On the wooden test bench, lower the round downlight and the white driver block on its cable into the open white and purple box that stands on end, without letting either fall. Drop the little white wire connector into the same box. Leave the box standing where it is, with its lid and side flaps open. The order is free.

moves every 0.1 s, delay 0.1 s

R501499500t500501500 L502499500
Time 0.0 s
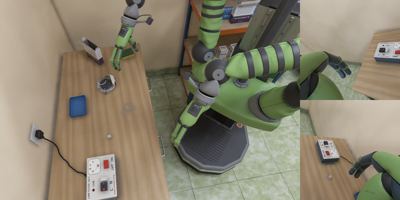C558 R473665409500600500442500418118t515472641i523610644m506610644e570589470 L533671326500600500558500582118t515527641i523390644m506390644e642590348

R498505494500502500500t500506502i500494500m500494500 L507499496
R493515485501504499500t500511502i500488500m500488500 L516499490
R487525474501507499500t500511504i500488500m500488500 L525499482
R482533466502509499500t500512501i500488500m500488500 L533499476
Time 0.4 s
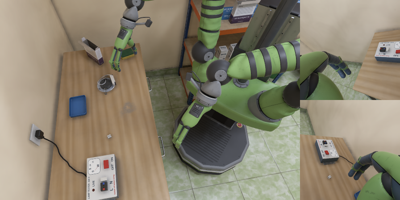C558 R471668406501600501440501420102t515482644i523599644m506600644e566589468 L536671324500600500558500582118t515527641i523390644m506390644e645590347

R478538460502510499500t500510500i500488500m500488500 L538500472
R475541456502512498500t500505498i500488500m500488500 L542499470
R474543454501512498500t500504499i500488500m500488500 L545499468
R473544452501513498500t500506501i500488500m500488500 L546499468
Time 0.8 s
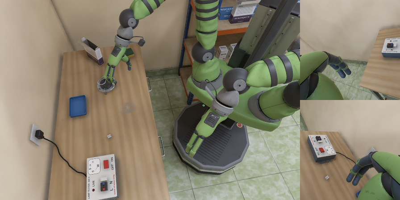C558 R464681393504600503430505428080t515490646i523584644m506585644e551588460 L548671315500600500558500582118t515527641i523390644m506390644e656589346

R474545453501513499500t500508499i500488500m500488500 L547500467
R474544454501512499500t500508499i500488500m500488500 L546499468
R475544455501512500500t500506500i500494500m500490500 L546499468
R475545456501511500500t500510501i500495500m500495500 L547499467
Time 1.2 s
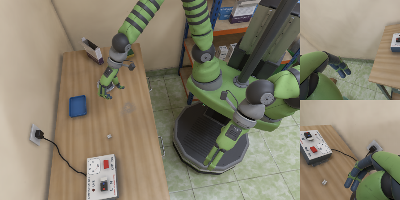C558 R455696379507600504422508439056t515499645i523570644m506570644e529593454 L562671304500600500558500582118t515527641i523390644m506390644e668589345

R476547457501511500500t500512502i500496500m500497500 L548499466
R477548460501509500500t500512501i500497500 L548499466
R480548464501508500500t500505501i500496499m500497499 L547499467
R483547471501506500500t499500500i500499500m500499500 L545499469
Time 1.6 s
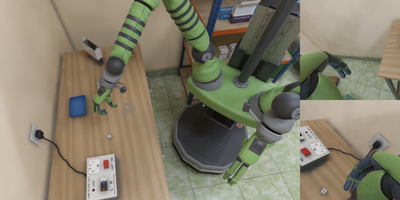C558 R448711365509599505415510448039t515512646i523566644m506566644e510603445 L577671293500600500558500582118t515527641i523390644m506390644e680589346

R487545477501504500500t500503500i500501500 L542499471
R490545483t500513501i499494498m500497499e469527477 L537499474
R493545487t500500499i500501500m500501500 L533499477
R494547489t500499500 L527500481
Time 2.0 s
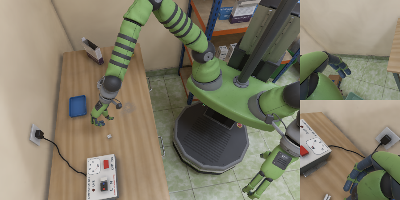C558 R444726359510599506414511451029t515519647i523562642m506564643e499612437 L589671284500600500558500582118t515527641i523390644m506390644e687590348

R495547491t500497499 L522499485
R496545492 L514500491
R497541494
R498534494t500499500
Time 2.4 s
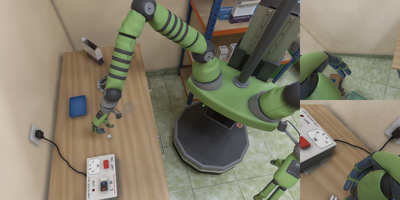C558 R442741356509599506414511451034t515517647i523566644m506567644e492620431 L594671280500600500558500582118t515527641i523390644m506390644e690591349

R498527496
R499516498
hold
hold
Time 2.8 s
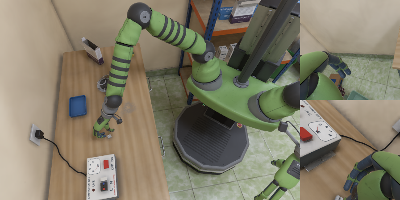C558 R441748355509599506414511451036t515516646i523566644m506567644e490624428 L595671280500600500558500582118t515527641i523390644m506390644e690591349

R501499500
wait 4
R501498501 L502498501
hold
hold
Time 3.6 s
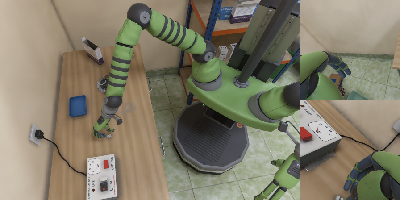C558 R441748355509599505414511451036t515515646i523566644m506567644e490624428 L595671280500600500558500582118t515527641i523390644m506390644e690591349

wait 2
R501503500
R501508499
R500515499500501500500
R499518498
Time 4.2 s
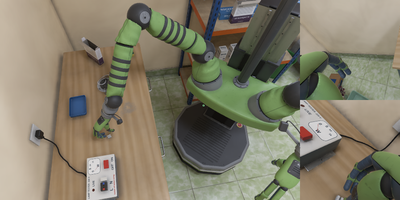C558 R441749354509599505414511451036t515515646i523566644m506567644e489625427 L595671280500600500558500582118t515527641i523390644m506390644e690591349

R499520498
R499519498e490516496
R499517499
R499514500
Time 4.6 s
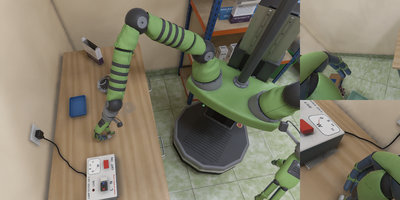C558 R441756354509599505413511451036t515515646i523566644m506567644e486630425 L595671280500600500558500582118t515527641i523390644m506390644e690591349

R500508500
hold
hold
hold
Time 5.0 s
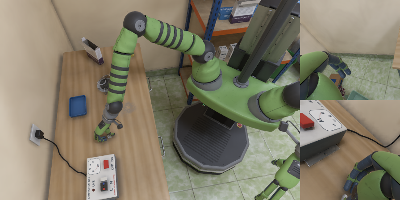C558 R440758353509599505413510451035t515515646i523566643m506567644e485631425 L595671280500600500558500582118t515527641i523390644m506390644e690591349

Rt500505500i500496501m500495500
hold
Rt500505500m500495500
Rt500505500i500495500m500495500
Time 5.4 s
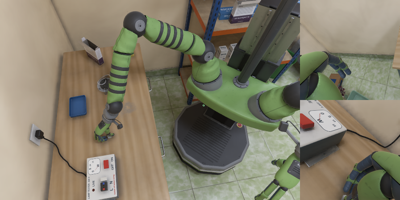C558 R440758353509599505413510451027t515520647i523562644m506562644e485631425 L595671280500600500558500582118t515527641i523390644m506390644e690591349

Rt500505500i500495500m500495500
Rt500505500i500495500m500495500
Rt499500500i500498500m500495500
Rt500503500m500500499
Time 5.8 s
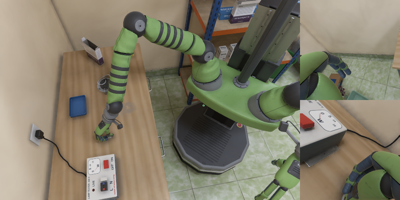C558 R440758353509599505413510451019t515523647i523558644m506557644e485631425 L595671280500600500558500582118t515527641i523390644m506390644e690591349

Rt500507500i499497498m500500499
Rt501509500i499496498m500500499
Rm500498499
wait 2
R501493502
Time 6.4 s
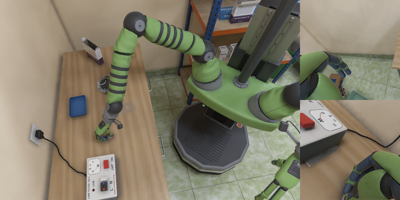C558 R441758353509599505413510451018t515525646i523558643m506558643e485631425 L595671280500600500558500582118t515527641i523390644m506390644e690591349

R500486503
R500478504
R500472505499500500500
R499467508
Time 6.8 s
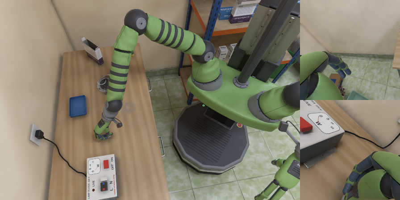C558 R440754354509599505413511451016t515526646i523557643m506557643e486629426 L595671280500600500558500582118t515527641i523390644m506390644e690591349

R497461512t500506500i500495499m500497499
R495456519
R494451525
R493449532
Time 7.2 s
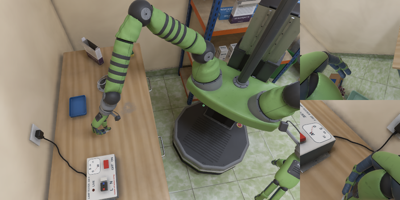C558 R439742358509599504413510451016t515526646i523557643m506557643e491622430 L595671280500600500558500582118t515527641i523390644m506390644e690591349

R492447537
R491449541
R489453544
R489461545501499500500t501505500i499497499
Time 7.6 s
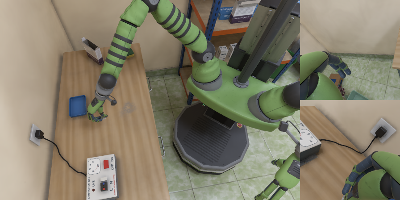C558 R436724371509600504413510451016t515526646i523556643m506557643e501611444 L595671280500600500558500582118t515527641i523390644m506390644e690591349

R489469546t501504500i499498499m500498500
R489478546
R489485548
R488490551
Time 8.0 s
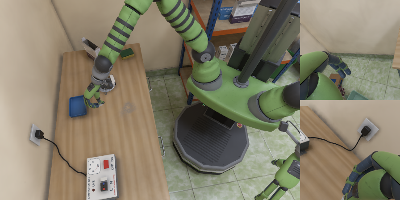C558 R432717384509599505414510451016t515526646i523557643m506557644e506607450 L595671280500600500558500582118t515527641i523390644m506390644e690591349

R487492554e510497527
R485492558e510498528
R484492561
R484492565
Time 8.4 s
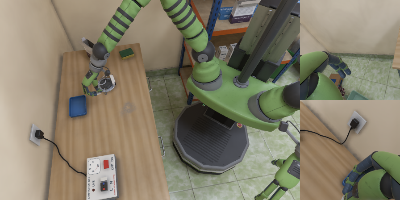C558 R427714403509599505414510451016t515526646i523557643m506557644e510606460 L595671280500600500558500582118t515527641i523390644m506390644e690591349

R483492566
R483493568
R483494570
R483495571
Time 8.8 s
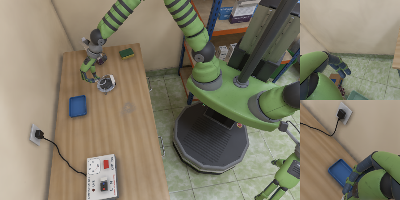C558 R421712424509599505414510451016t515526646i523557643m506557644e513606468 L595671280500600500558500582118t515527641i523390644m506390644e690591349

R483495571
R483495570e501514533
R483495569500499500500e500516534
R484496568
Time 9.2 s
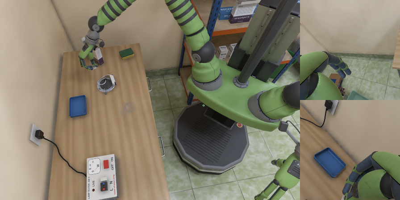C558 R416711444509599505414510451016t515526646i523557643m506557644e513608475 L595671280500600500558500582118t515527641i523390644m506390644e690591349

R484496566
R485496563
R485496560
R486497557
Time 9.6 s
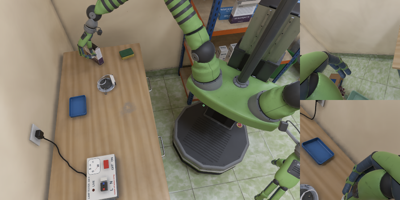C558 R411710464509599505414510450016t515526646i523557643m506557644e513614485 L595671281500600500558500582118t515527641i523390644m506390644e690591349

R487498553
R489498547
R490499543
R492504539
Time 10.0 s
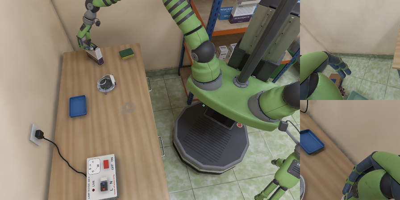C558 R406710481509599505414510450016t515526646i523557643m506557644e511621492 L595671281500600500558500582118t515527641i523390644m506390644e690591349

R492509535
R493516532
R494521529t499504500i500498500m500498499
R495523524
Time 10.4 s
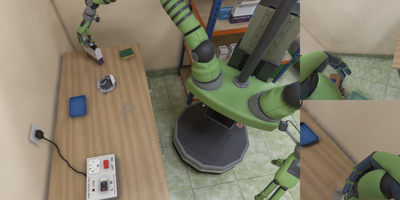C558 R403713492509599505414511450016t515526646i523557643m506557644e509627497 L595671281500600500558500582118t515527641i523390644m506390644e690591349

R496520519
R498514512
hold
hold
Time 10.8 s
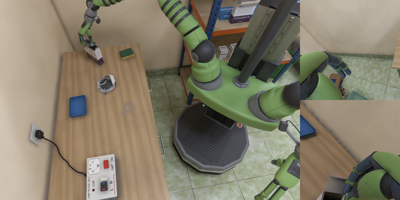C558 R402720498509599505414511450016t515526646i523557644m506557644e507634501 L595671281500600500558500582118t515527641i523390644m506390644e690591349

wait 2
Rt500502500i500499499m500499499
Rt499500500i500499500m500499500
Rt500499500i500501500m500501500
Rt500498500i500502500m500502500
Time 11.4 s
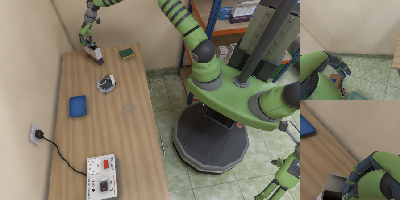C558 R402720499509599505414511450017t514525646i523558644m506558644e507634501 L595671281500600500558500582118t515527641i523390644m506390644e690591349

Rt500498500i500503500m500503500
Rt500497500i500503500m500503500
Rt500492500i500506500m500506500
hold
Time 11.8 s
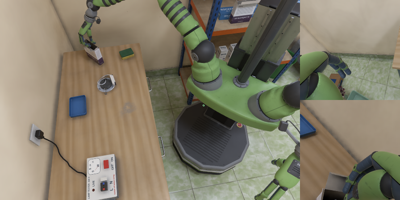C558 R402720499509599505414511450023t514522647i523561644m506561644e507634501 L595671281500600500558500582118t515527641i523390644m506390644e690591349

hold
hold
hold
hold
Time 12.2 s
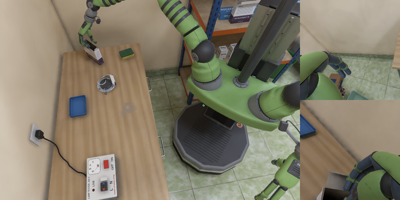C558 R402720499509599505414511450034t514516646i523565644m506565644e507634501 L595671281500600500558500582118t515527641i523390644m506390644e690591349

R502491497500497500500t501498500i500502500m500502500
R504483494500495501500e504497502
R505474490499492501500
R507471488499491501500
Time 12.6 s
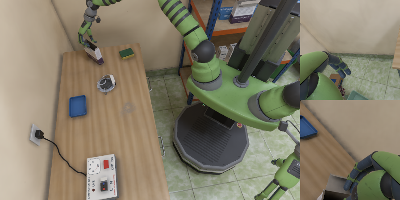C558 R402717497509599505416510447037t515514646i523567644m506567644e507633501 L595671281500600500558500582118t515527641i523390644m506390644e690591349

R508473486499489500500
R508478484500489500500t500497500i500503500m500503500
R509486483500487500500t500492499i500508500m500508500
R509493483500486501500t500487499i500513500m500513500
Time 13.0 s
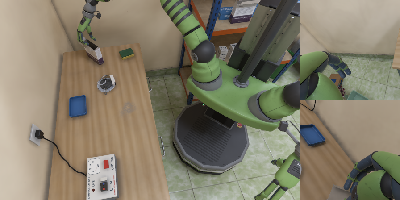C558 R404709492507600506423509437044t515511646i523571644m506571644e510630500 L595671281500600500558500582118t515527641i523390644m506390644e690591349

R509497481499484501500t500484498i500516500m500516500
R510499480499483501500t500482497i500517500m500517500
R511499478499481501500t500484500i500515500m500515500
R512499477499480501500
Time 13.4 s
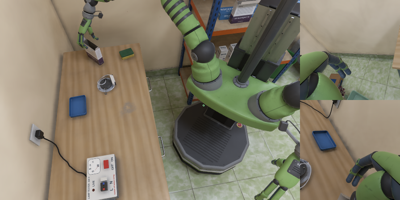C558 R407709486505600506436508424085t515491645i523591644m506591644e510630501 L595671281500600500558500582118t515527641i523390644m506390644e690591349

R512500476499479501500
R512500476498479500500
R512500475498478500500
R512500475498478500500
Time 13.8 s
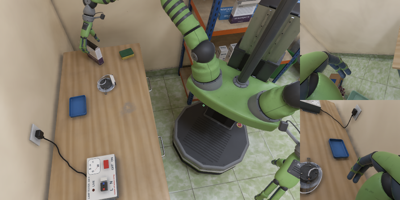C558 R410709480503600506453507412094t515486646i523595644m506595644e510632502 L595671281500600500558500582118t515527641i523390644m506390644e690591349

R512500475499477501500
R512501475499478501500
R512501475499478500500
R511501475499479500500
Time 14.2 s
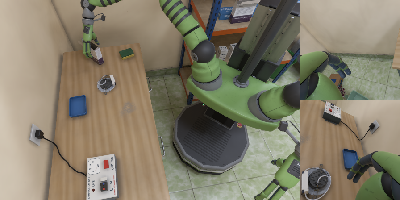C558 R414709471501600505479505402094t515486645i523595644m506595644e507634502 L595671281500600500558500582118t515527641i523390644m506390644e690591349

R511502476499479500500
R512504475499479500500e489512499
R513508474498478499500
R513512472498476499500
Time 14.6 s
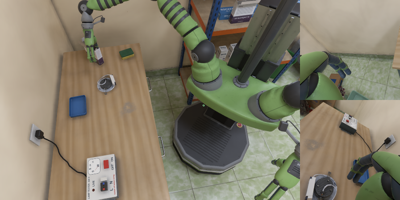C558 R417711464500600504499504400094t515486645i523595644m506595644e505636501 L595671281500600500558500582118t515527641i523390644m506390644e690591349

R513517471498475499500
R513520471499475500500
R514522471499476500500
R513525473499477500500
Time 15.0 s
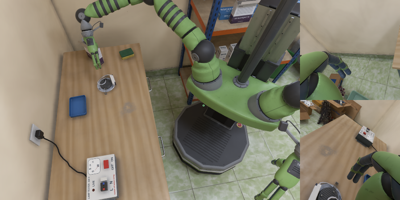C558 R420716455499600502526502403094t515486645i523595644m506595644e500642500 L595671281500600500558500582118t515527641i523390644m506390644e690591349

R512526476499478500500
R510527480499480500500
R508526485499483500500
R506526489499486499500
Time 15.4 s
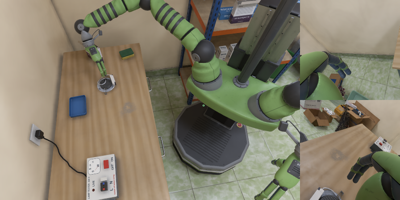C558 R424726447499600501550501413094t515486645i523595644m506595644e494649498 L595671281500600500558500582118t515527641i523390644m506390644e690591349

R503526494499489499500
R502527497499491499500
R501528499500493500500
R502528500500494500500
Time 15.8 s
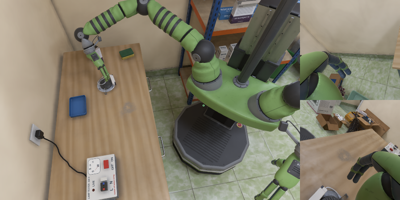C558 R424734445500600500559500419094t515486645i523595644m506595644e491654497 L595671281500600500558500582118t515527641i523390644m506390644e690591349

R501525500500495500500e494519500
R501521500500496500500
R501513500
hold
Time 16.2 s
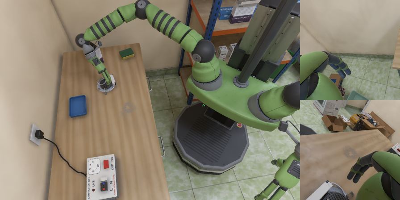C558 R424742445500600500563500423094t515486645i523595644m506595644e489661496 L595671281500600500558500582118t515527641i523390644m506390644e690591349

hold
hold
R501505500
R501511500
R501518500
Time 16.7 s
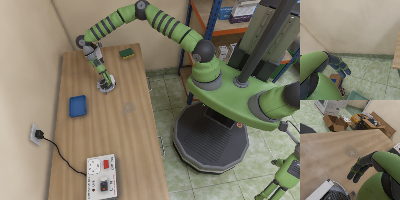C558 R424744445500600500563500423094t515486645i523595644m506595644e488662496 L595671281500600500558500582118t515527641i523390644m506390644e690591349

R500521500
R500523500
R500523500
R501520499
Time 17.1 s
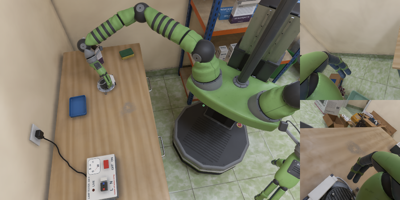C558 R424751445500600500563500423094t515486645i523595644m506595644e487665496 L595671281500600500558500582118t515527641i523390644m506390644e690591349

R501516499
R501510499
hold
hold
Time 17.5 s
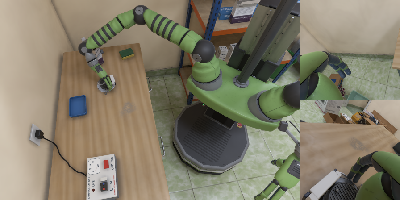C558 R424756444500600500563500423094t515486645i523595644m506595644e486668496 L595671281500600500558500582118t515527641i523390644m506390644e690591349

hold
hold
hold
Rt500506498i500496500m500495500
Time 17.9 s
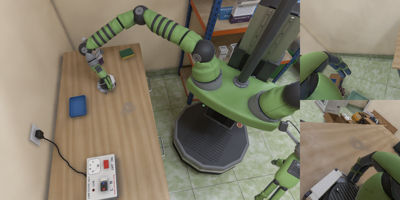C558 R424756444500600500563500423094t515486645i523595644m506595644e486668496 L595671281500600500558500582118t515527641i523390644m506390644e690591349

hold
Ri500496500m500495500
Rt500500499i500496500m500495500
Rt500498500i500496500m500495500
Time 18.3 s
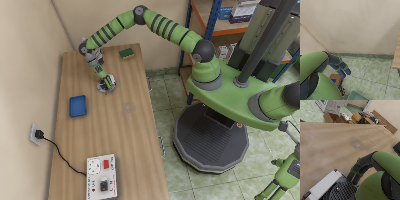C558 R424756444500600500563500423085t515490643i523591644m506589644e486668496 L595671281500600500558500582118t515527641i523390644m506390644e690591349

Ri500495500m500495500
Ri500495500m500495500
Ri500495500m500495500
Ri500495500m500495500
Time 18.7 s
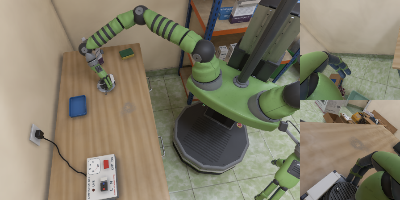C558 R424756444500600500563500423081t515488643i523586644m506583644e486668496 L595671281500600500558500582118t515527641i523390644m506390644e690591349

Ri500495500m500494500
Ri500495500m500499500
Ri500495500
Ri500495500
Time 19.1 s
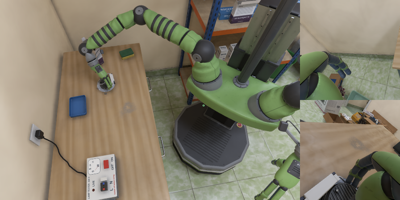C558 R424756444500600500563500423078t515487643i523581644m506580644e486668496 L595671281500600500558500582118t515527641i523390644m506390644e690591349

Ri500494500
Rt500504501i500497499m500498499
Rt500510503i499494499m500496499
Rt500515504i499491498m500494498
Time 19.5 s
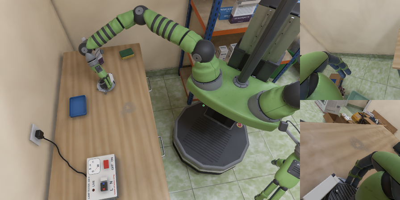C558 R424756444500600500563500423077t515487643i524579644m506580644e486668496 L595671281500600500558500582118t515527641i523390644m506390644e690591349

Rt500509503i499494499m500497499
Rt500505502i499496500m500498500
hold
hold
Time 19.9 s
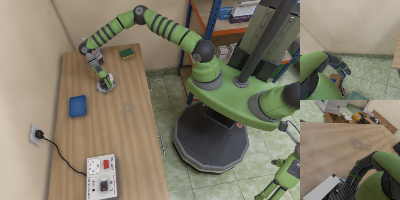C558 R424756445500600500563500423075t515488643i523579644m506579644e486668496 L595671281500600500558500582118t515527641i523390644m506390644e690591349

Rt501507502i500496499
hold
R504498497500501501500t501509502i500494499m500497499
R509496492500503501500t500506501i500496499m500498499
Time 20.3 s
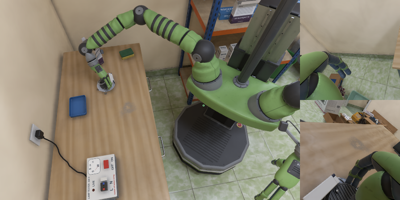C558 R424756445500600500563500423075t515489643i523579644m506579644e486668496 L595671281500600500558500582118t515527641i523390644m506390644e690591349

R515494485500504500500
R520492480500506500500
R523493475500506500500e509488508
R525494473499507500500e509488508
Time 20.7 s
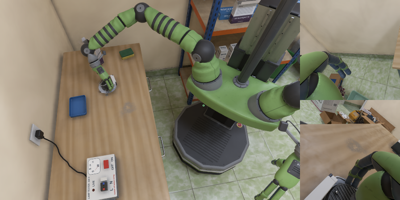C558 R428755440500600500560500420073t515490643i524578643m506579643e488665497 L595671280500600500558500582118t515527641i523390644m506390644e690591349

R527496470499508500500i499496500m500497500e509488507
R530497467499509500500t500504501e507486504
R532498464500510500500
R534498462500510500500t500505502i500497500m500498500
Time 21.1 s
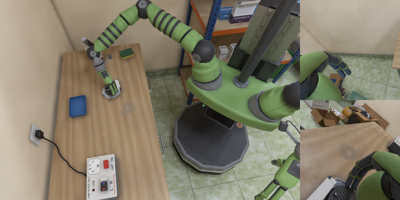C558 R438754429500600500551501414069t515492644i523575644m506576643e491659499 L595671281500600500558500582118t515527641i523390644m506390644e690591349

R536498460499510500500
R537498460499511500500
R538498459499511500500t501504501
R538498458499511500500
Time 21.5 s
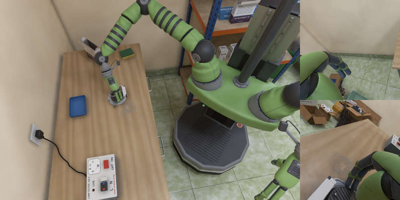C558 R449754416499600500541501409068t514493644i523575644m506576644e493653498 L595671281500600500558500582118t515527641i523390644m506390644e690591349

R538498458499511500500
R538499458499511500500t500504501
R538499459499511500500
R538499458499511500500
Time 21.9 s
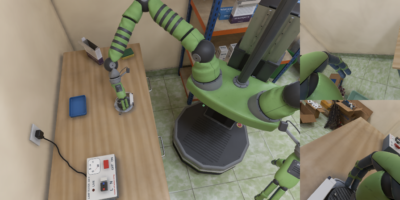C558 R459754405499600500531500405067t515493644i523575644m506576644e493647494 L595671281500600500558500582118t515527641i523390644m506390644e690591349

R538499457499511500500m500498500
R539499456500511500500
R541499455500512500500t500505501
R542499454500512500500
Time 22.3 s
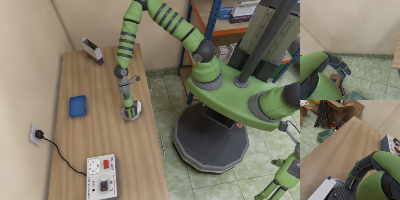C558 R472754389500600500517501401067t514493644i523574644m506575644e490636481 L595671281500600500558500582118t515527641i523390644m506390644e690591349

R541500455499512500500i500497499
R539500457499511500500t501506501i500496499m500497499
R536500460499510500500t501506502
R535500462499510500500
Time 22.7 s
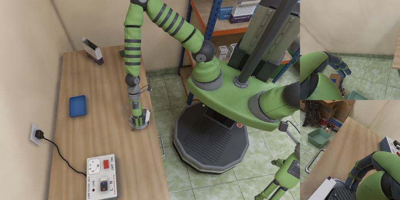C558 R485754375500600500504500400066t514493643i523574643m506575643e490626461 L595671280500600500558500582118t515527641i523390644m506390644e690591349

R533501464499510500500
R530501467500509500500
R527502471500508500500
R523503475500507500500
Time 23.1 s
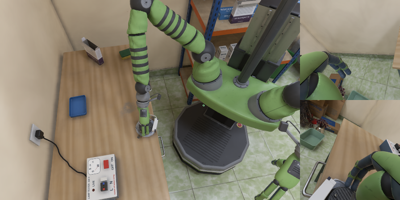C558 R494754364500600500494500400066t514492643i523574643m506575643e493619442 L595671280500600500558500582118t515527641i523390644m506390644e690591349

R521505478500506501500
R517506482499505501500
R514507486
R509507492499502500500
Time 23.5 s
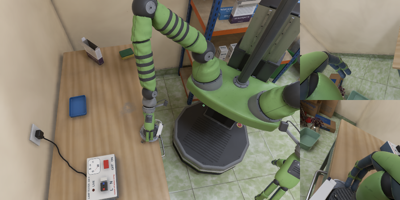C558 R500754358499600500488500401067t513491643i523573643m506574643e495617431 L595671280500600500558500582118t515527641i523390644m506390644e690591349

Rt504508502i500499500
hold
hold
hold
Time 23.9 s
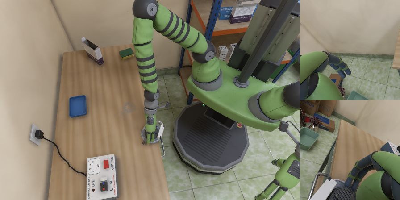C558 R500755356499600501487501401068t513490643i523573643m506574643e496617429 L595671280500600500558500582118t515527641i523390644m506390644e690591349

Rt503506502m500499500
Rt501501500i500499500m500499500
Rt500499500i500501500m500501500
Rt500499500i500502500m500502500
R502504501t500499500i500503500m500503500
Rt500499502i500503500m500503500
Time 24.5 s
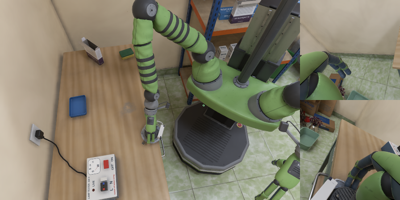C558 R501756356499600500487500401073t513487642i523574643m506576643e495617428 L595671280500600500558500582118t515527641i523390644m506390644e690591349

Rt501497501i500509500m500509500
Rt503499499i500514500m500513500
Rt503495496
Rt503499497
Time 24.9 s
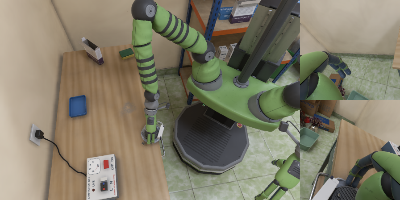C558 R501756356499600500487500401088t514484642i523586643m506587643e494618429 L595671280500600500558500582118t515527641i523390644m506390644e690591349

Rt501498500m500502501
Rt499499502
Rt499500500
Rt499501501
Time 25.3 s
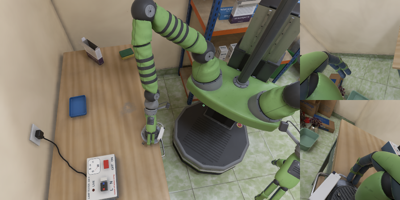C558 R501756357499600500487500401093t516482641i523589643m506591644e494618429 L595671280500600500558500582118t515527641i523390644m506390644e690591349

Rt500503503
Rt500505501
Rt500505500
R501493500501499500500
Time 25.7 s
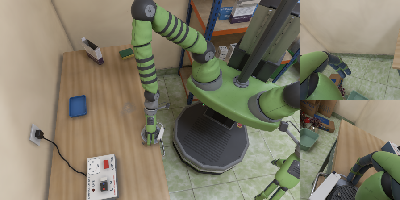C558 R501756356499600500487499401089t515486643i523590643m506591644e494618429 L595671280500600500558500582118t515527641i523390644m506390644e690591349

R501484500502498501500t500504500
R501477499503496503500
R501474500503495504500i500498501m500499500
R502477499504493504500t500505501i500493501m500493500
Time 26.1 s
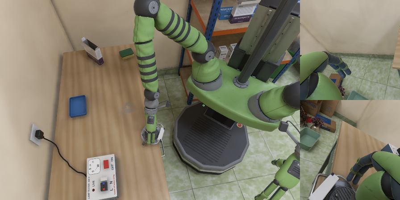C558 R501751356497600502491502400085t515490643i523589644m506591644e499613429 L595671280500600500558500582118t515527641i523390644m506390644e690591349

R504482500505492505500t500510502i500488500m500488500
R506486499507491506500t500511502i500489500m500488500
R509489499508490507500t500510502i500495500m500495500
R512490499508488508500t500505501i500498500m500497500
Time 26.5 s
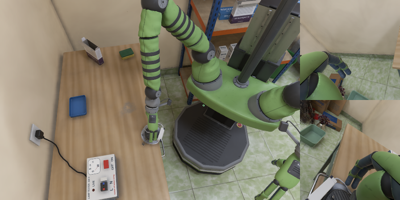C558 R502746356491599508500508400061t515501645i523577644m506578644e507607426 L595671280500600500558500582118t515527641i523390644m506390644e690591349

R514491499509487508500t500501500i500498499
R516492499510486509500t500504501i499496499m500497499
R517492499510485509500t500502500i499500500m500499500
R518493499511484510500t500505501i500498500m500498499
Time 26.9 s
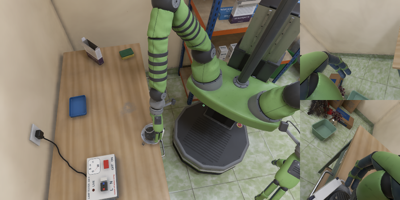C558 R506743356480597516513518403055t515505646i523574643m506576644e518601417 L595671280500600500558500582118t515527641i523390644m506390644e690591349

R519494499511484510500t500500499i500502500m500501500
R520495499511484511500i500501500
R520495499511483511500
R520496500511483511500
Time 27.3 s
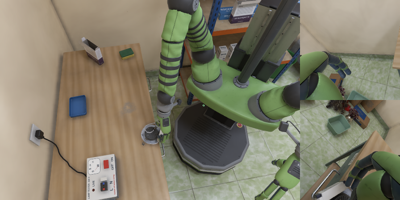C558 R511742356466592522528532409054t516507646i523576643m506577643e533597407 L595671280500600500558500582118t515527641i523390644m506390644e690591349

R519497500511483511500
R518498500511484511500
R516499500511484511500
R514500501511484510500
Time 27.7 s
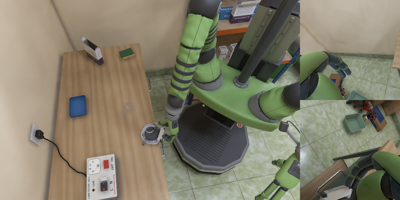C558 R516741356453585525538544419054t516507646i523576643m506577643e545596401 L595671280500600500558500582118t515527641i523390644m506390644e690591349

R513501501510485510500
R512503502510485510500
R512504502510485510500
R512506502511484510500
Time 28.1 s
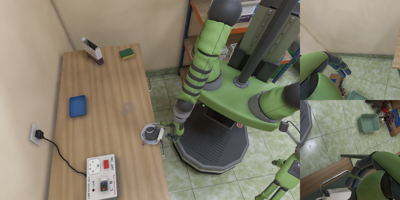C558 R519741356439575524545559433054t516507646i523576643m506577643e563598391 L595671280500600500558500582118t515527641i523390644m506390644e690591349

R512508502511484510500
R512510502511484510500
R512511503511483511500
R511512503511483511500
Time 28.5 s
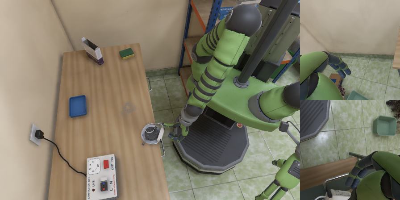C558 R522743356428566522549570447054t516507646i523576643m506577643e574601386 L595671280500600500558500582118t515527641i523390644m506390644e690591349

R510513504511483511500
R508513503511484510500
R507514503511484510500
R506513503510485509500
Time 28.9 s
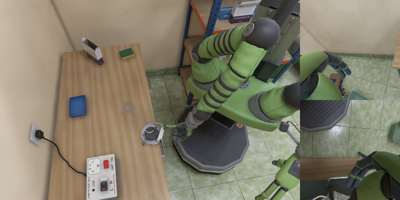C558 R524746357418555515548581466054t516507646i523576643m506577643e590608379 L595671280500600500558500582118t515527641i523390644m506390644e690591349

R505514503510485509500
R503514503509486509500
R500515503509486509500
R498516503509486509500
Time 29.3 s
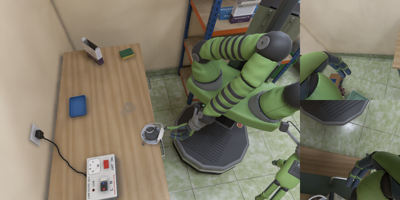C558 R525750357411545506543589483054t516507646i523576643m506577643e602618375 L595671280500600500558500582118t515527641i523390644m506390644e690591349

R496517503509486509500
R495517503509487508500
R495515503507489507500
R495511502505492505500
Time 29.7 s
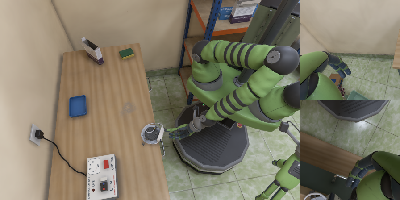C558 R524755357407536497536593498054t516507646i523576643m506577643e613629371 L595671280500600500558500582118t515527641i523390644m506390644e690591349

R497507502
hold
hold
hold
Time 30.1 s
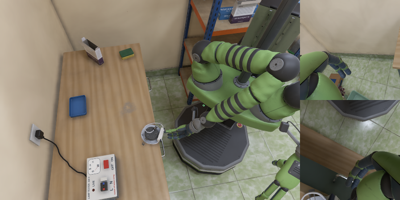C558 R523758357406533493533595503054t516507646i523576643m506577643e618636369 L595671280500600500558500582118t515527641i523390644m506390644e690591349

hold
hold
hold
R499500502
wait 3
R495499501500499500500
R490499501
R484498501
R481498502
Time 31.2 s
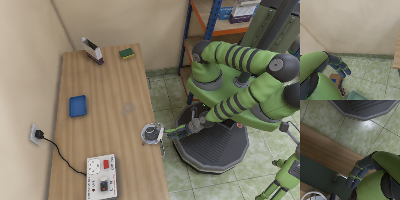C558 R521757357406533492532595503054t516507646i523576643m506577643e617636368 L595671280500600500558500582118t515527641i523390644m506390644e690591349

R479498502500499500500
R480499501
R482499501e483499490
R485499501e485498492
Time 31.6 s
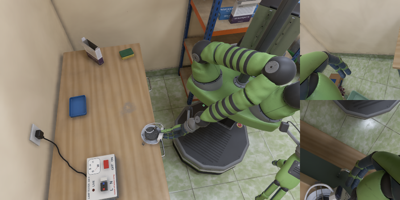C558 R516757357406533492532595503054t516507646i523576643m506577643e613637365 L595671280500600500558500582118t515527641i523390644m506390644e690591349

Re489498495
hold
L500499502
hold
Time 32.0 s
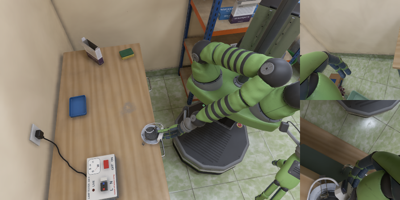C558 R512757357406533491532595504054t516507646i523576643m506577643e609636363 L595671280500600500558500582118t515527641i523390644m506390644e690591349

hold
Rt499505500i500496500m500495500
hold
Rt499505500i500496500m500495500
Rt500499500i500496500m500495500
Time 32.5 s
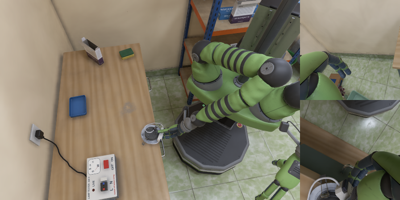C558 R512757357406533491532595504044t515512646i523572643m506572643e609636363 L595671280500600500558500582118t515527641i523390644m506390644e690591349

Ri500496500m500495500
Ri500496500m500495500
Ri500496500m500495500
Ri500496500m500500501
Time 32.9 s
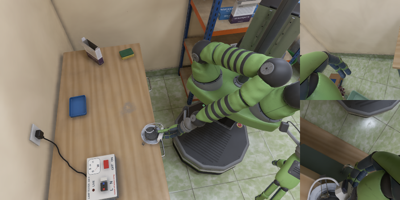C558 R512757357406533491532595504042t515510646i523567643m506567644e609636363 L595671280500600500558500582118t515527641i523390644m506390644e690591349

Ri500501500m500499500
Rt500508501i500497499m500498499
Rt501520502i499490497m500493497
Rt501531501i498483495m500490496
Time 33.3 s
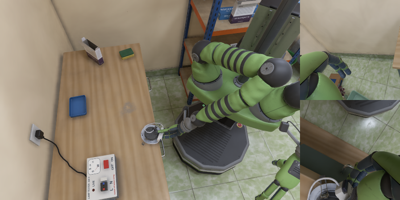C558 R512757357406533491532595504039t515512647i523567643m506567644e609636363 L595671280500600500558500582118t515527641i523390644m506390644e690591349

Rt501530499i498481493m500488495
Rt501527498i498478492m499485494
hold
hold
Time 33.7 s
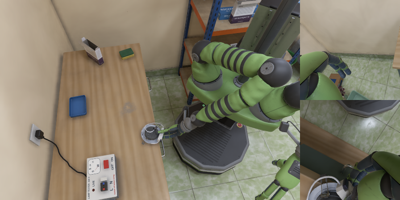C558 R512757357406533491532595503032t515519648i523567644m506567644e609636363 L595671280500600500558500582118t515527641i523390644m506390644e690591349

hold
Rm500485494
hold
hold
Rt502526499
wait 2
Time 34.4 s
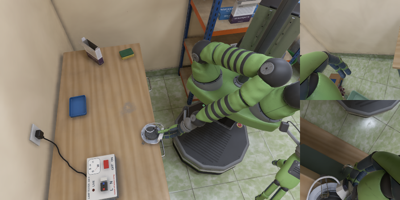C558 R512757357406533491533595503032t515520648i523567644m506567644e609636363 L595671280500600500558500582118t515527641i523390644m506390644e690591349

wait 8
Rm499485495
hold
hold
hold
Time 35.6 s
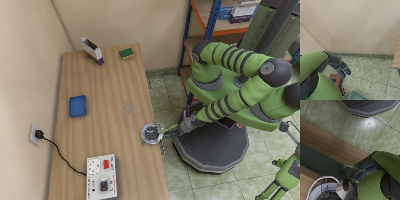C558 R512757357406533491533595503032t515520648i523567644m506566645e609636363 L595671280500600500558500582118t515527641i523390644m506390644e690591349

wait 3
R499495501500501497500
R499490500501501493500
R499485500501503490500
R499482500502504488500
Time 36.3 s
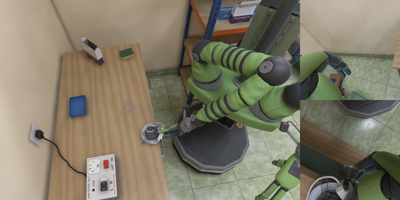C558 R512756357407535492535594504032t515520648i523567644m506566645e606633364 L595671280500600500558500582118t515527641i523390644m506390644e690591349

R498480501502506487500
R496479502501507487500
R494477504501509486500
R492476506500511485500
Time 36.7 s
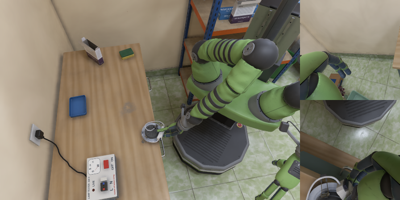C558 R512751357413549498549587503032t515520648i523567644m506566645e583614371 L595671280500600500558500582118t515527641i523390644m506390644e690591349

R490475508500513484500i497478493
R488474510500515484500
R485473513500516484500
R484472514500516483500
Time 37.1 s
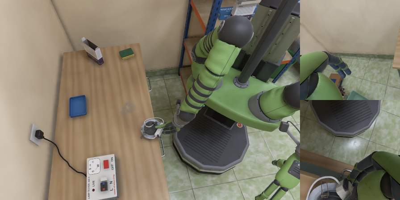C558 R509744360423564510563577495031t515520648i523566644m506566645e560602384 L595671280500600500558500582118t515527641i523390644m506390644e690591349

R482472517499517483500
R482472518498517483500
R481473519498517484500
R481473520498516485500
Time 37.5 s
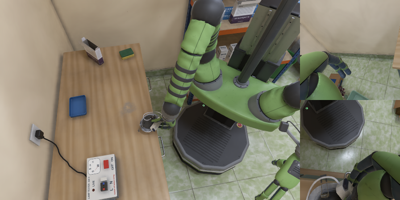C558 R505736366440577522575564482031t515520648i523566644m506566645e542597401 L595671280500600500558500582118t515527641i523390644m506390644e690591349

R481475520497516486500
R480475521497515486500
R480476522496515487500
R479477523495514488500
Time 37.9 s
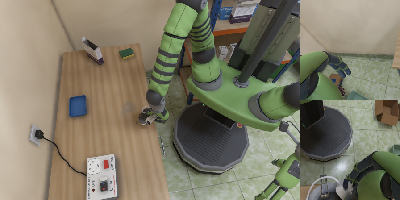C558 R500729372457586528579551466031t515520648i523566644m506566645e532595414 L595671280500600500558500582118t515527641i523390644m506390644e690591349

R478477526494515488500
R476478528493516489500
R474477531493518488500
R473478533492519488500
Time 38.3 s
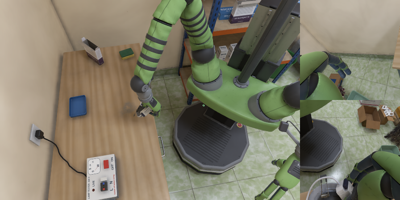C558 R493722380474592528578537450031t515520648i523566644m506566645e527594427 L595671280500600500558500582118t515527641i523390644m506390644e690591349

R471477535492519488500
R470478537491520488500
R469478538491520489500
R469479540491521489500
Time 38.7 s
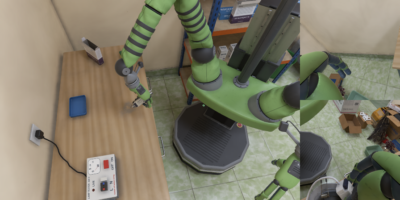C558 R485715391492597523570521432031t515520648i523566644m506566645e525594438 L595671280500600500558500582118t515527641i523390644m506390644e690591349

R468479541491521490500
R467480542490522490500
R467481543490522491500
R468482543490521492500
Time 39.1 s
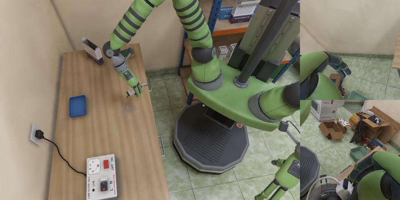C558 R477710401506599514556508417031t515520648i523566644m506566645e523595443 L595671280500600500558500582118t515527641i523390644m506390644e690591349

R468482543491521493500
R469483543491520493500e489506502
R469484543492520494500
R470485543492519495500
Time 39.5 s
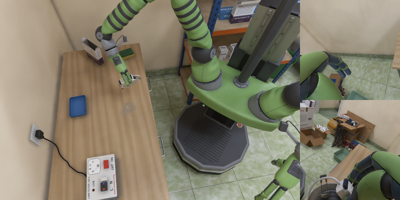C558 R466704415518598499532493406031t515520648i523566644m506566645e519597446 L595671280500600500558500582118t515527641i523390644m506390644e690591349

R470485543492519497500
R470486544492519498500t501525499i498479492m500486494
R468487546492519499500
R467487549493520499500
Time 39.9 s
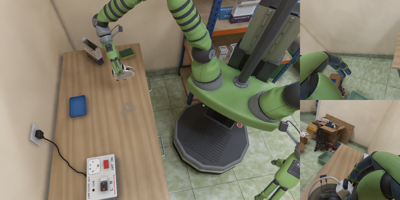C558 R457700427520597487514484402031t515520648i523566644m506566645e516599446 L595671280500600500558500582118t515527641i523390644m506390644e690591349

R465487551493521499500
R465487552493521500500
R465488551493521500500e475520506
R466488551493521501500e475521508
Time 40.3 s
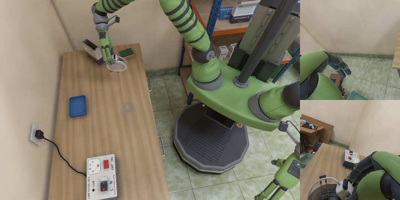C558 R446696441518595475492476403031t514520648i523566644m506566645e509604448 L595671281500600500558500582118t515527641i523390644m506390644e690591349

R468489548493521501500
R469490546493520501500
R472491542494518501500
R475492538495516501500
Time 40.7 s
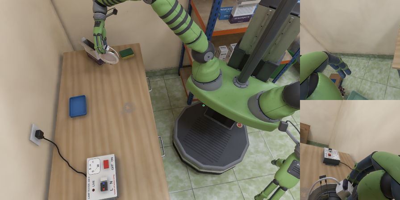C558 R433692458509593463468468411031t514520648i523566644m506566645e500612452 L595671281500600500558500582118t515527641i523390644m506390644e690591349

R480493531496513501500
R484493525497510501500
R491495516498507501500
hold
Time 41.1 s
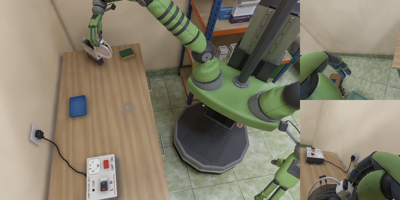C558 R425690468503591458456464418031t514520648i523566644m506566645e497616456 L595671281500600500558500582118t515527641i523390644m506390644e690591349

R500498503
hold
hold
hold
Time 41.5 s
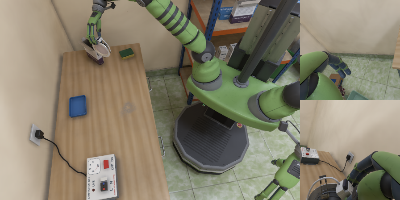C558 R424690469502591458454463419031t514520648i523566644m506566645e497617456 L595671281500600500558500582118t515527641i523390644m506390644e690591349

hold
R503498499
hold
R503497499
hold
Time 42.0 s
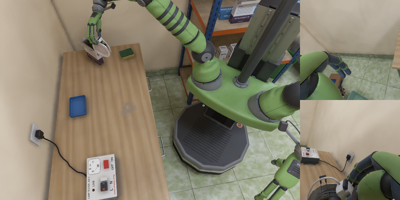C558 R425690469502591458454463419031t514520648i523566644m506566645e497616456 L595671281500600500558500582118t515527641i523390644m506390644e690591349

Rt503525498
hold
hold
R502499500
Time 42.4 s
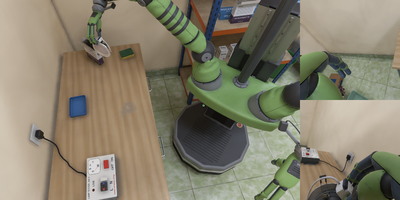C558 R425690469502591458454463419032t515519647i523566644m506566645e497616456 L595671281500600500558500582118t515527641i523390644m506390644e690591349

hold
hold
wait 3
Rt503525499
hold
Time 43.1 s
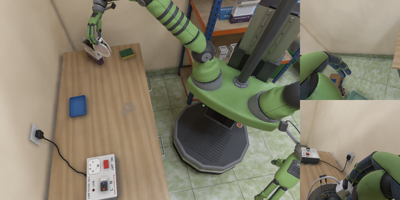C558 R425690469502591458454463419032t515519647i523566644m506566645e497616456 L595671281500600500558500582118t515527641i523390644m506390644e690591349

hold
hold
hold
Rt502525499
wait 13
Rt501525499
hold
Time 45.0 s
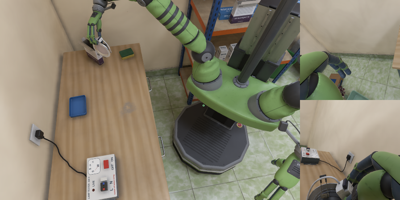C558 R425690469502591458454463419032t515519648i523566644m506566645e497616456 L595671281500600500558500582118t515527641i523390644m506390644e690591349

hold
R492497513499503500500t502525499
R482496527498506500500
R471496543498510500500e477531519
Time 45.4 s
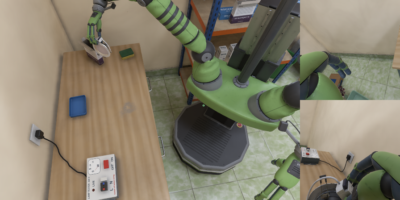C558 R425690469502591458454463419032t515519648i523566644m506566645e497616456 L595671281500600500558500582118t515527641i523390644m506390644e690591349

R465496551497512501500e475538526
R462496555497513501500
R462496555497513502500
R465496551497512502500
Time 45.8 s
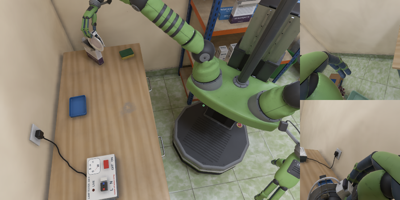C558 R412689485496589455444461427032t515519648i523566644m506566645e488631467 L595671281500600500558500582118t515527641i523390644m506390644e690591349

R470497544498510502500
R475499536498507501500
R480501528499505501500
R484504523
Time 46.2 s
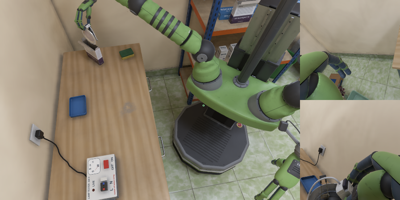C558 R402688499491588454437459434032t515519648i523566644m506566645e485644479 L595671281500600500558500582118t515527641i523390644m506390644e690591349

R488506519499503501500
R490506515
R492506512
R495503507500501501500
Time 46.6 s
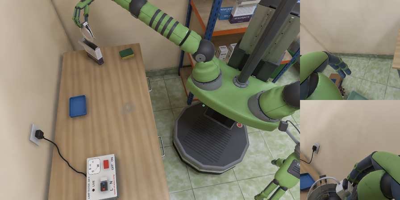C558 R397690505489588453436458436032t515519648i523566644m506566645e485653487 L595671281500600500558500582118t515527641i523390644m506390644e690591349

hold
R501499501
hold
hold
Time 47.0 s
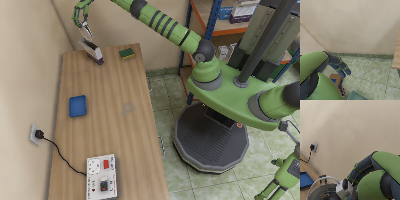C558 R396691507489588453435458436032t515519648i523566644m506566645e485654488 L595671281500600500558500582118t515527641i523390644m506390644e690591349

hold
R501501500501501500500
R502504499501502501500
R502508499502503501500
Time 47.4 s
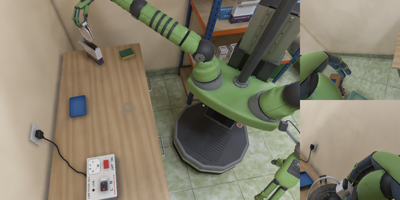C558 R396692507488588454435458437032t515519648i523566644m506566645e485653487 L595671281500600500558500582118t515527641i523390644m506390644e690591349

R503510498502503501500
R503512498503503501500
R503512499
R503513499502501501500
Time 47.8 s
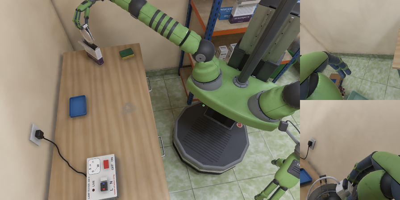C558 R396696506485589457434459438032t515519648i523566644m506566645e484649482 L595671281500600500558500582118t515527641i523390644m506390644e690591349

R502513499e496504494
R501514499
R500515498
R500516499
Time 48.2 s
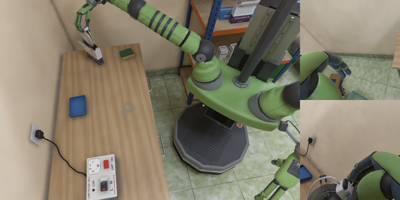C558 R396701506485589458434459438032t515519648i523566644m506566645e483650481 L595671281500600500558500582118t515527641i523390644m506390644e690591349

R500516499
R500517498
R500517498
R500519498
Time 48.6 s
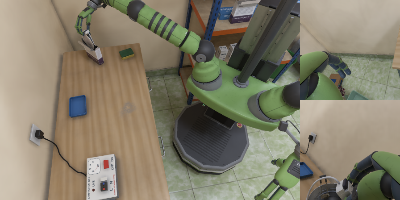C558 R396706506485589458434459438032t515519648i523566644m506566645e483652481 L595671281500600500558500582118t515527641i523390644m506390644e690591349

R500520499
R501519499
R501517499
R501514499
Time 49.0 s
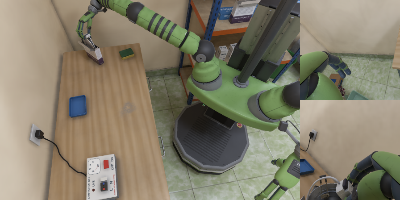C558 R396713505485589458434459438032t515519648i523566644m506566645e481655481 L595671281500600500558500582118t515527641i523390644m506390644e690591349

R501512499
R501511500
R501509500
R501508500
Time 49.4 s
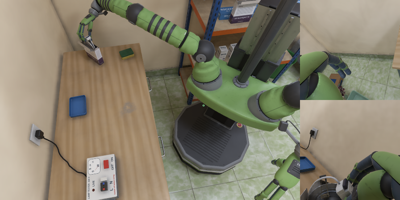C558 R395717505485589458434459438032t515519648i523566644m506566645e481657481 L595671281500600500558500582118t515527641i523390644m506390644e690591349

R501507500
R502506501
R502505501
hold
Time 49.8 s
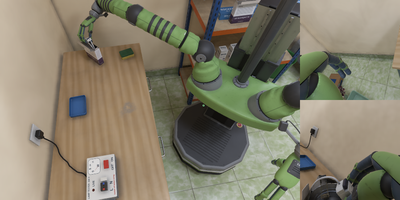C558 R395720505485589458434459438032t515519648i523566644m506566645e481658481 L595671281500600500558500582118t515527641i523390644m506390644e690591349

Rt503525499i497480493
hold
hold
hold
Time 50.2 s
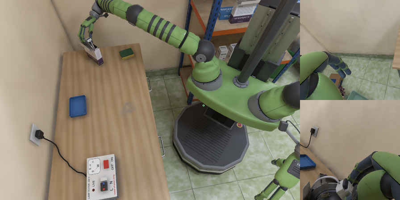C558 R396720505485589458434459438032t515520648i522567645m506566645e481659481 L595671281500600500558500582118t515527641i523390644m506390644e690591349

hold
Rt501512500i499489497m500493497
Rt499500500i500499500m500499500
Rt500499500i500501500m500501500
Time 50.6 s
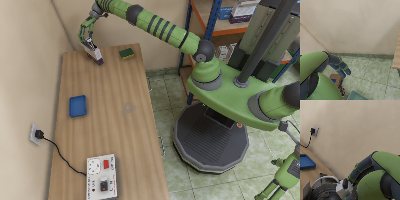C558 R396720505485589458434459437034t515518648i522567645m506567645e480659481 L595671281500600500558500582118t515527641i523390644m506390644e690591349

Rt500499500i500502500m500501500
Rt500499500i500502499m500502499
Rt500498500i500502499m500502499
Rt500498500i500502499m500503499
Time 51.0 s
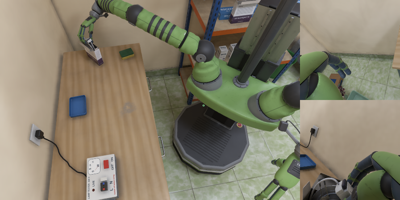C558 R396720505485589458434459438039t515516648i522570644m506570645e481659481 L595671281500600500558500582118t515527641i523390644m506390644e690591349

Rt500498500m500502500
Ri500501500m500501500
Ri500499501
Rt500498499i501499500m500499499
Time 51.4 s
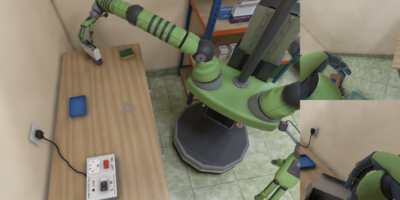C558 R396720505485589458434459438042t515514648i522572644m506571645e481659481 L595671281500600500558500582118t515527641i523390644m506390644e690591349

hold
Ri501499499
hold
R501498500
R501493500
R501488500
R501482500
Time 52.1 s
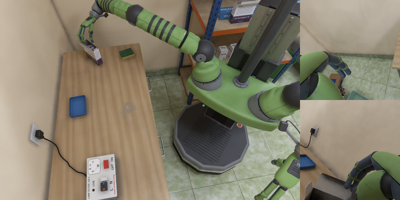C558 R395720505485589458434459438043t515512647i523570644m506570644e481658481 L595671281500600500558500582118t515527641i523390644m506390644e690591349

R501478499
R501476499
R502475499t500496499i500503500m500503500e501491497
R507475498t500490499i500509500m500508500
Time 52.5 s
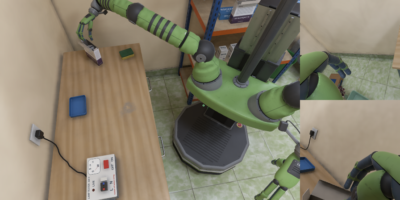C558 R395714505485589458434459438043t515512647i523570644m506570644e482655481 L595671281500600500558500582118t515527641i523390644m506390644e690591349

R513474496t500486498i500514500m500513500
R523472491t500485497i500515500m500515500
R534471487t500490498m500510500
R544470483
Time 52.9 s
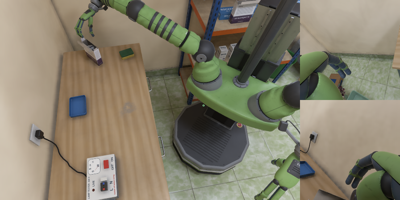C558 R399706504484589458433459438073t515497644i523586644m506586644e483645476 L595671281500600500558500582118t515527641i523390644m506390644e690591349

R552470481
R557471479e527442472
R559472479
R557474479
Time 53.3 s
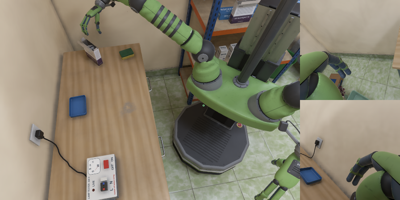C558 R415697498484589458433459438079t515494644i523588644m506588644e491626467 L595671281500600500558500582118t515527641i523390644m506390644e690591349

R553476481
R545480483
R537484487
R524489491
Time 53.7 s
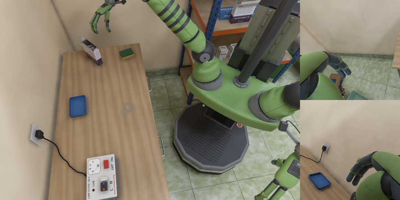C558 R431690492484589458433459438079t515494644i523588644m506588644e503612463 L595671281500600500558500582118t515527641i523390644m506390644e690591349

hold
hold
hold
hold
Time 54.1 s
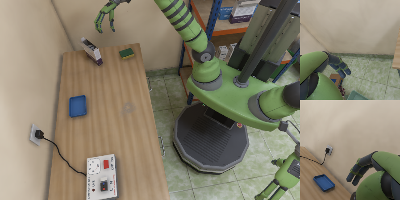C558 R435688490485589458434459438079t515494644i523588644m506588644e506609463 L595671281500600500558500582118t515527641i523390644m506390644e690591349

hold
hold
hold
hold
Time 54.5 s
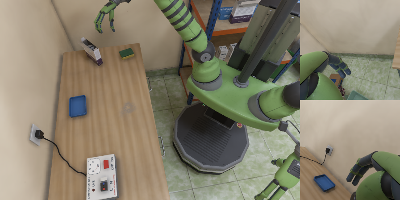C558 R435688490485589458434459438079t515494644i523588644m506588644e506609463 L595671281500600500558500582118t515527641i523390644m506390644e690591349

hold
hold
hold
hold
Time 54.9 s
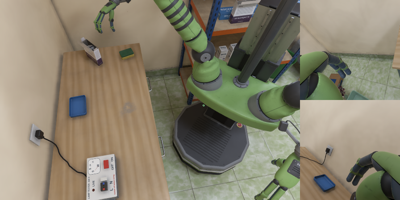C558 R435688490485589458434459438079t515494644i523588644m506588644e506609463 L595671281500600500558500582118t515527641i523390644m506390644e690591349

done
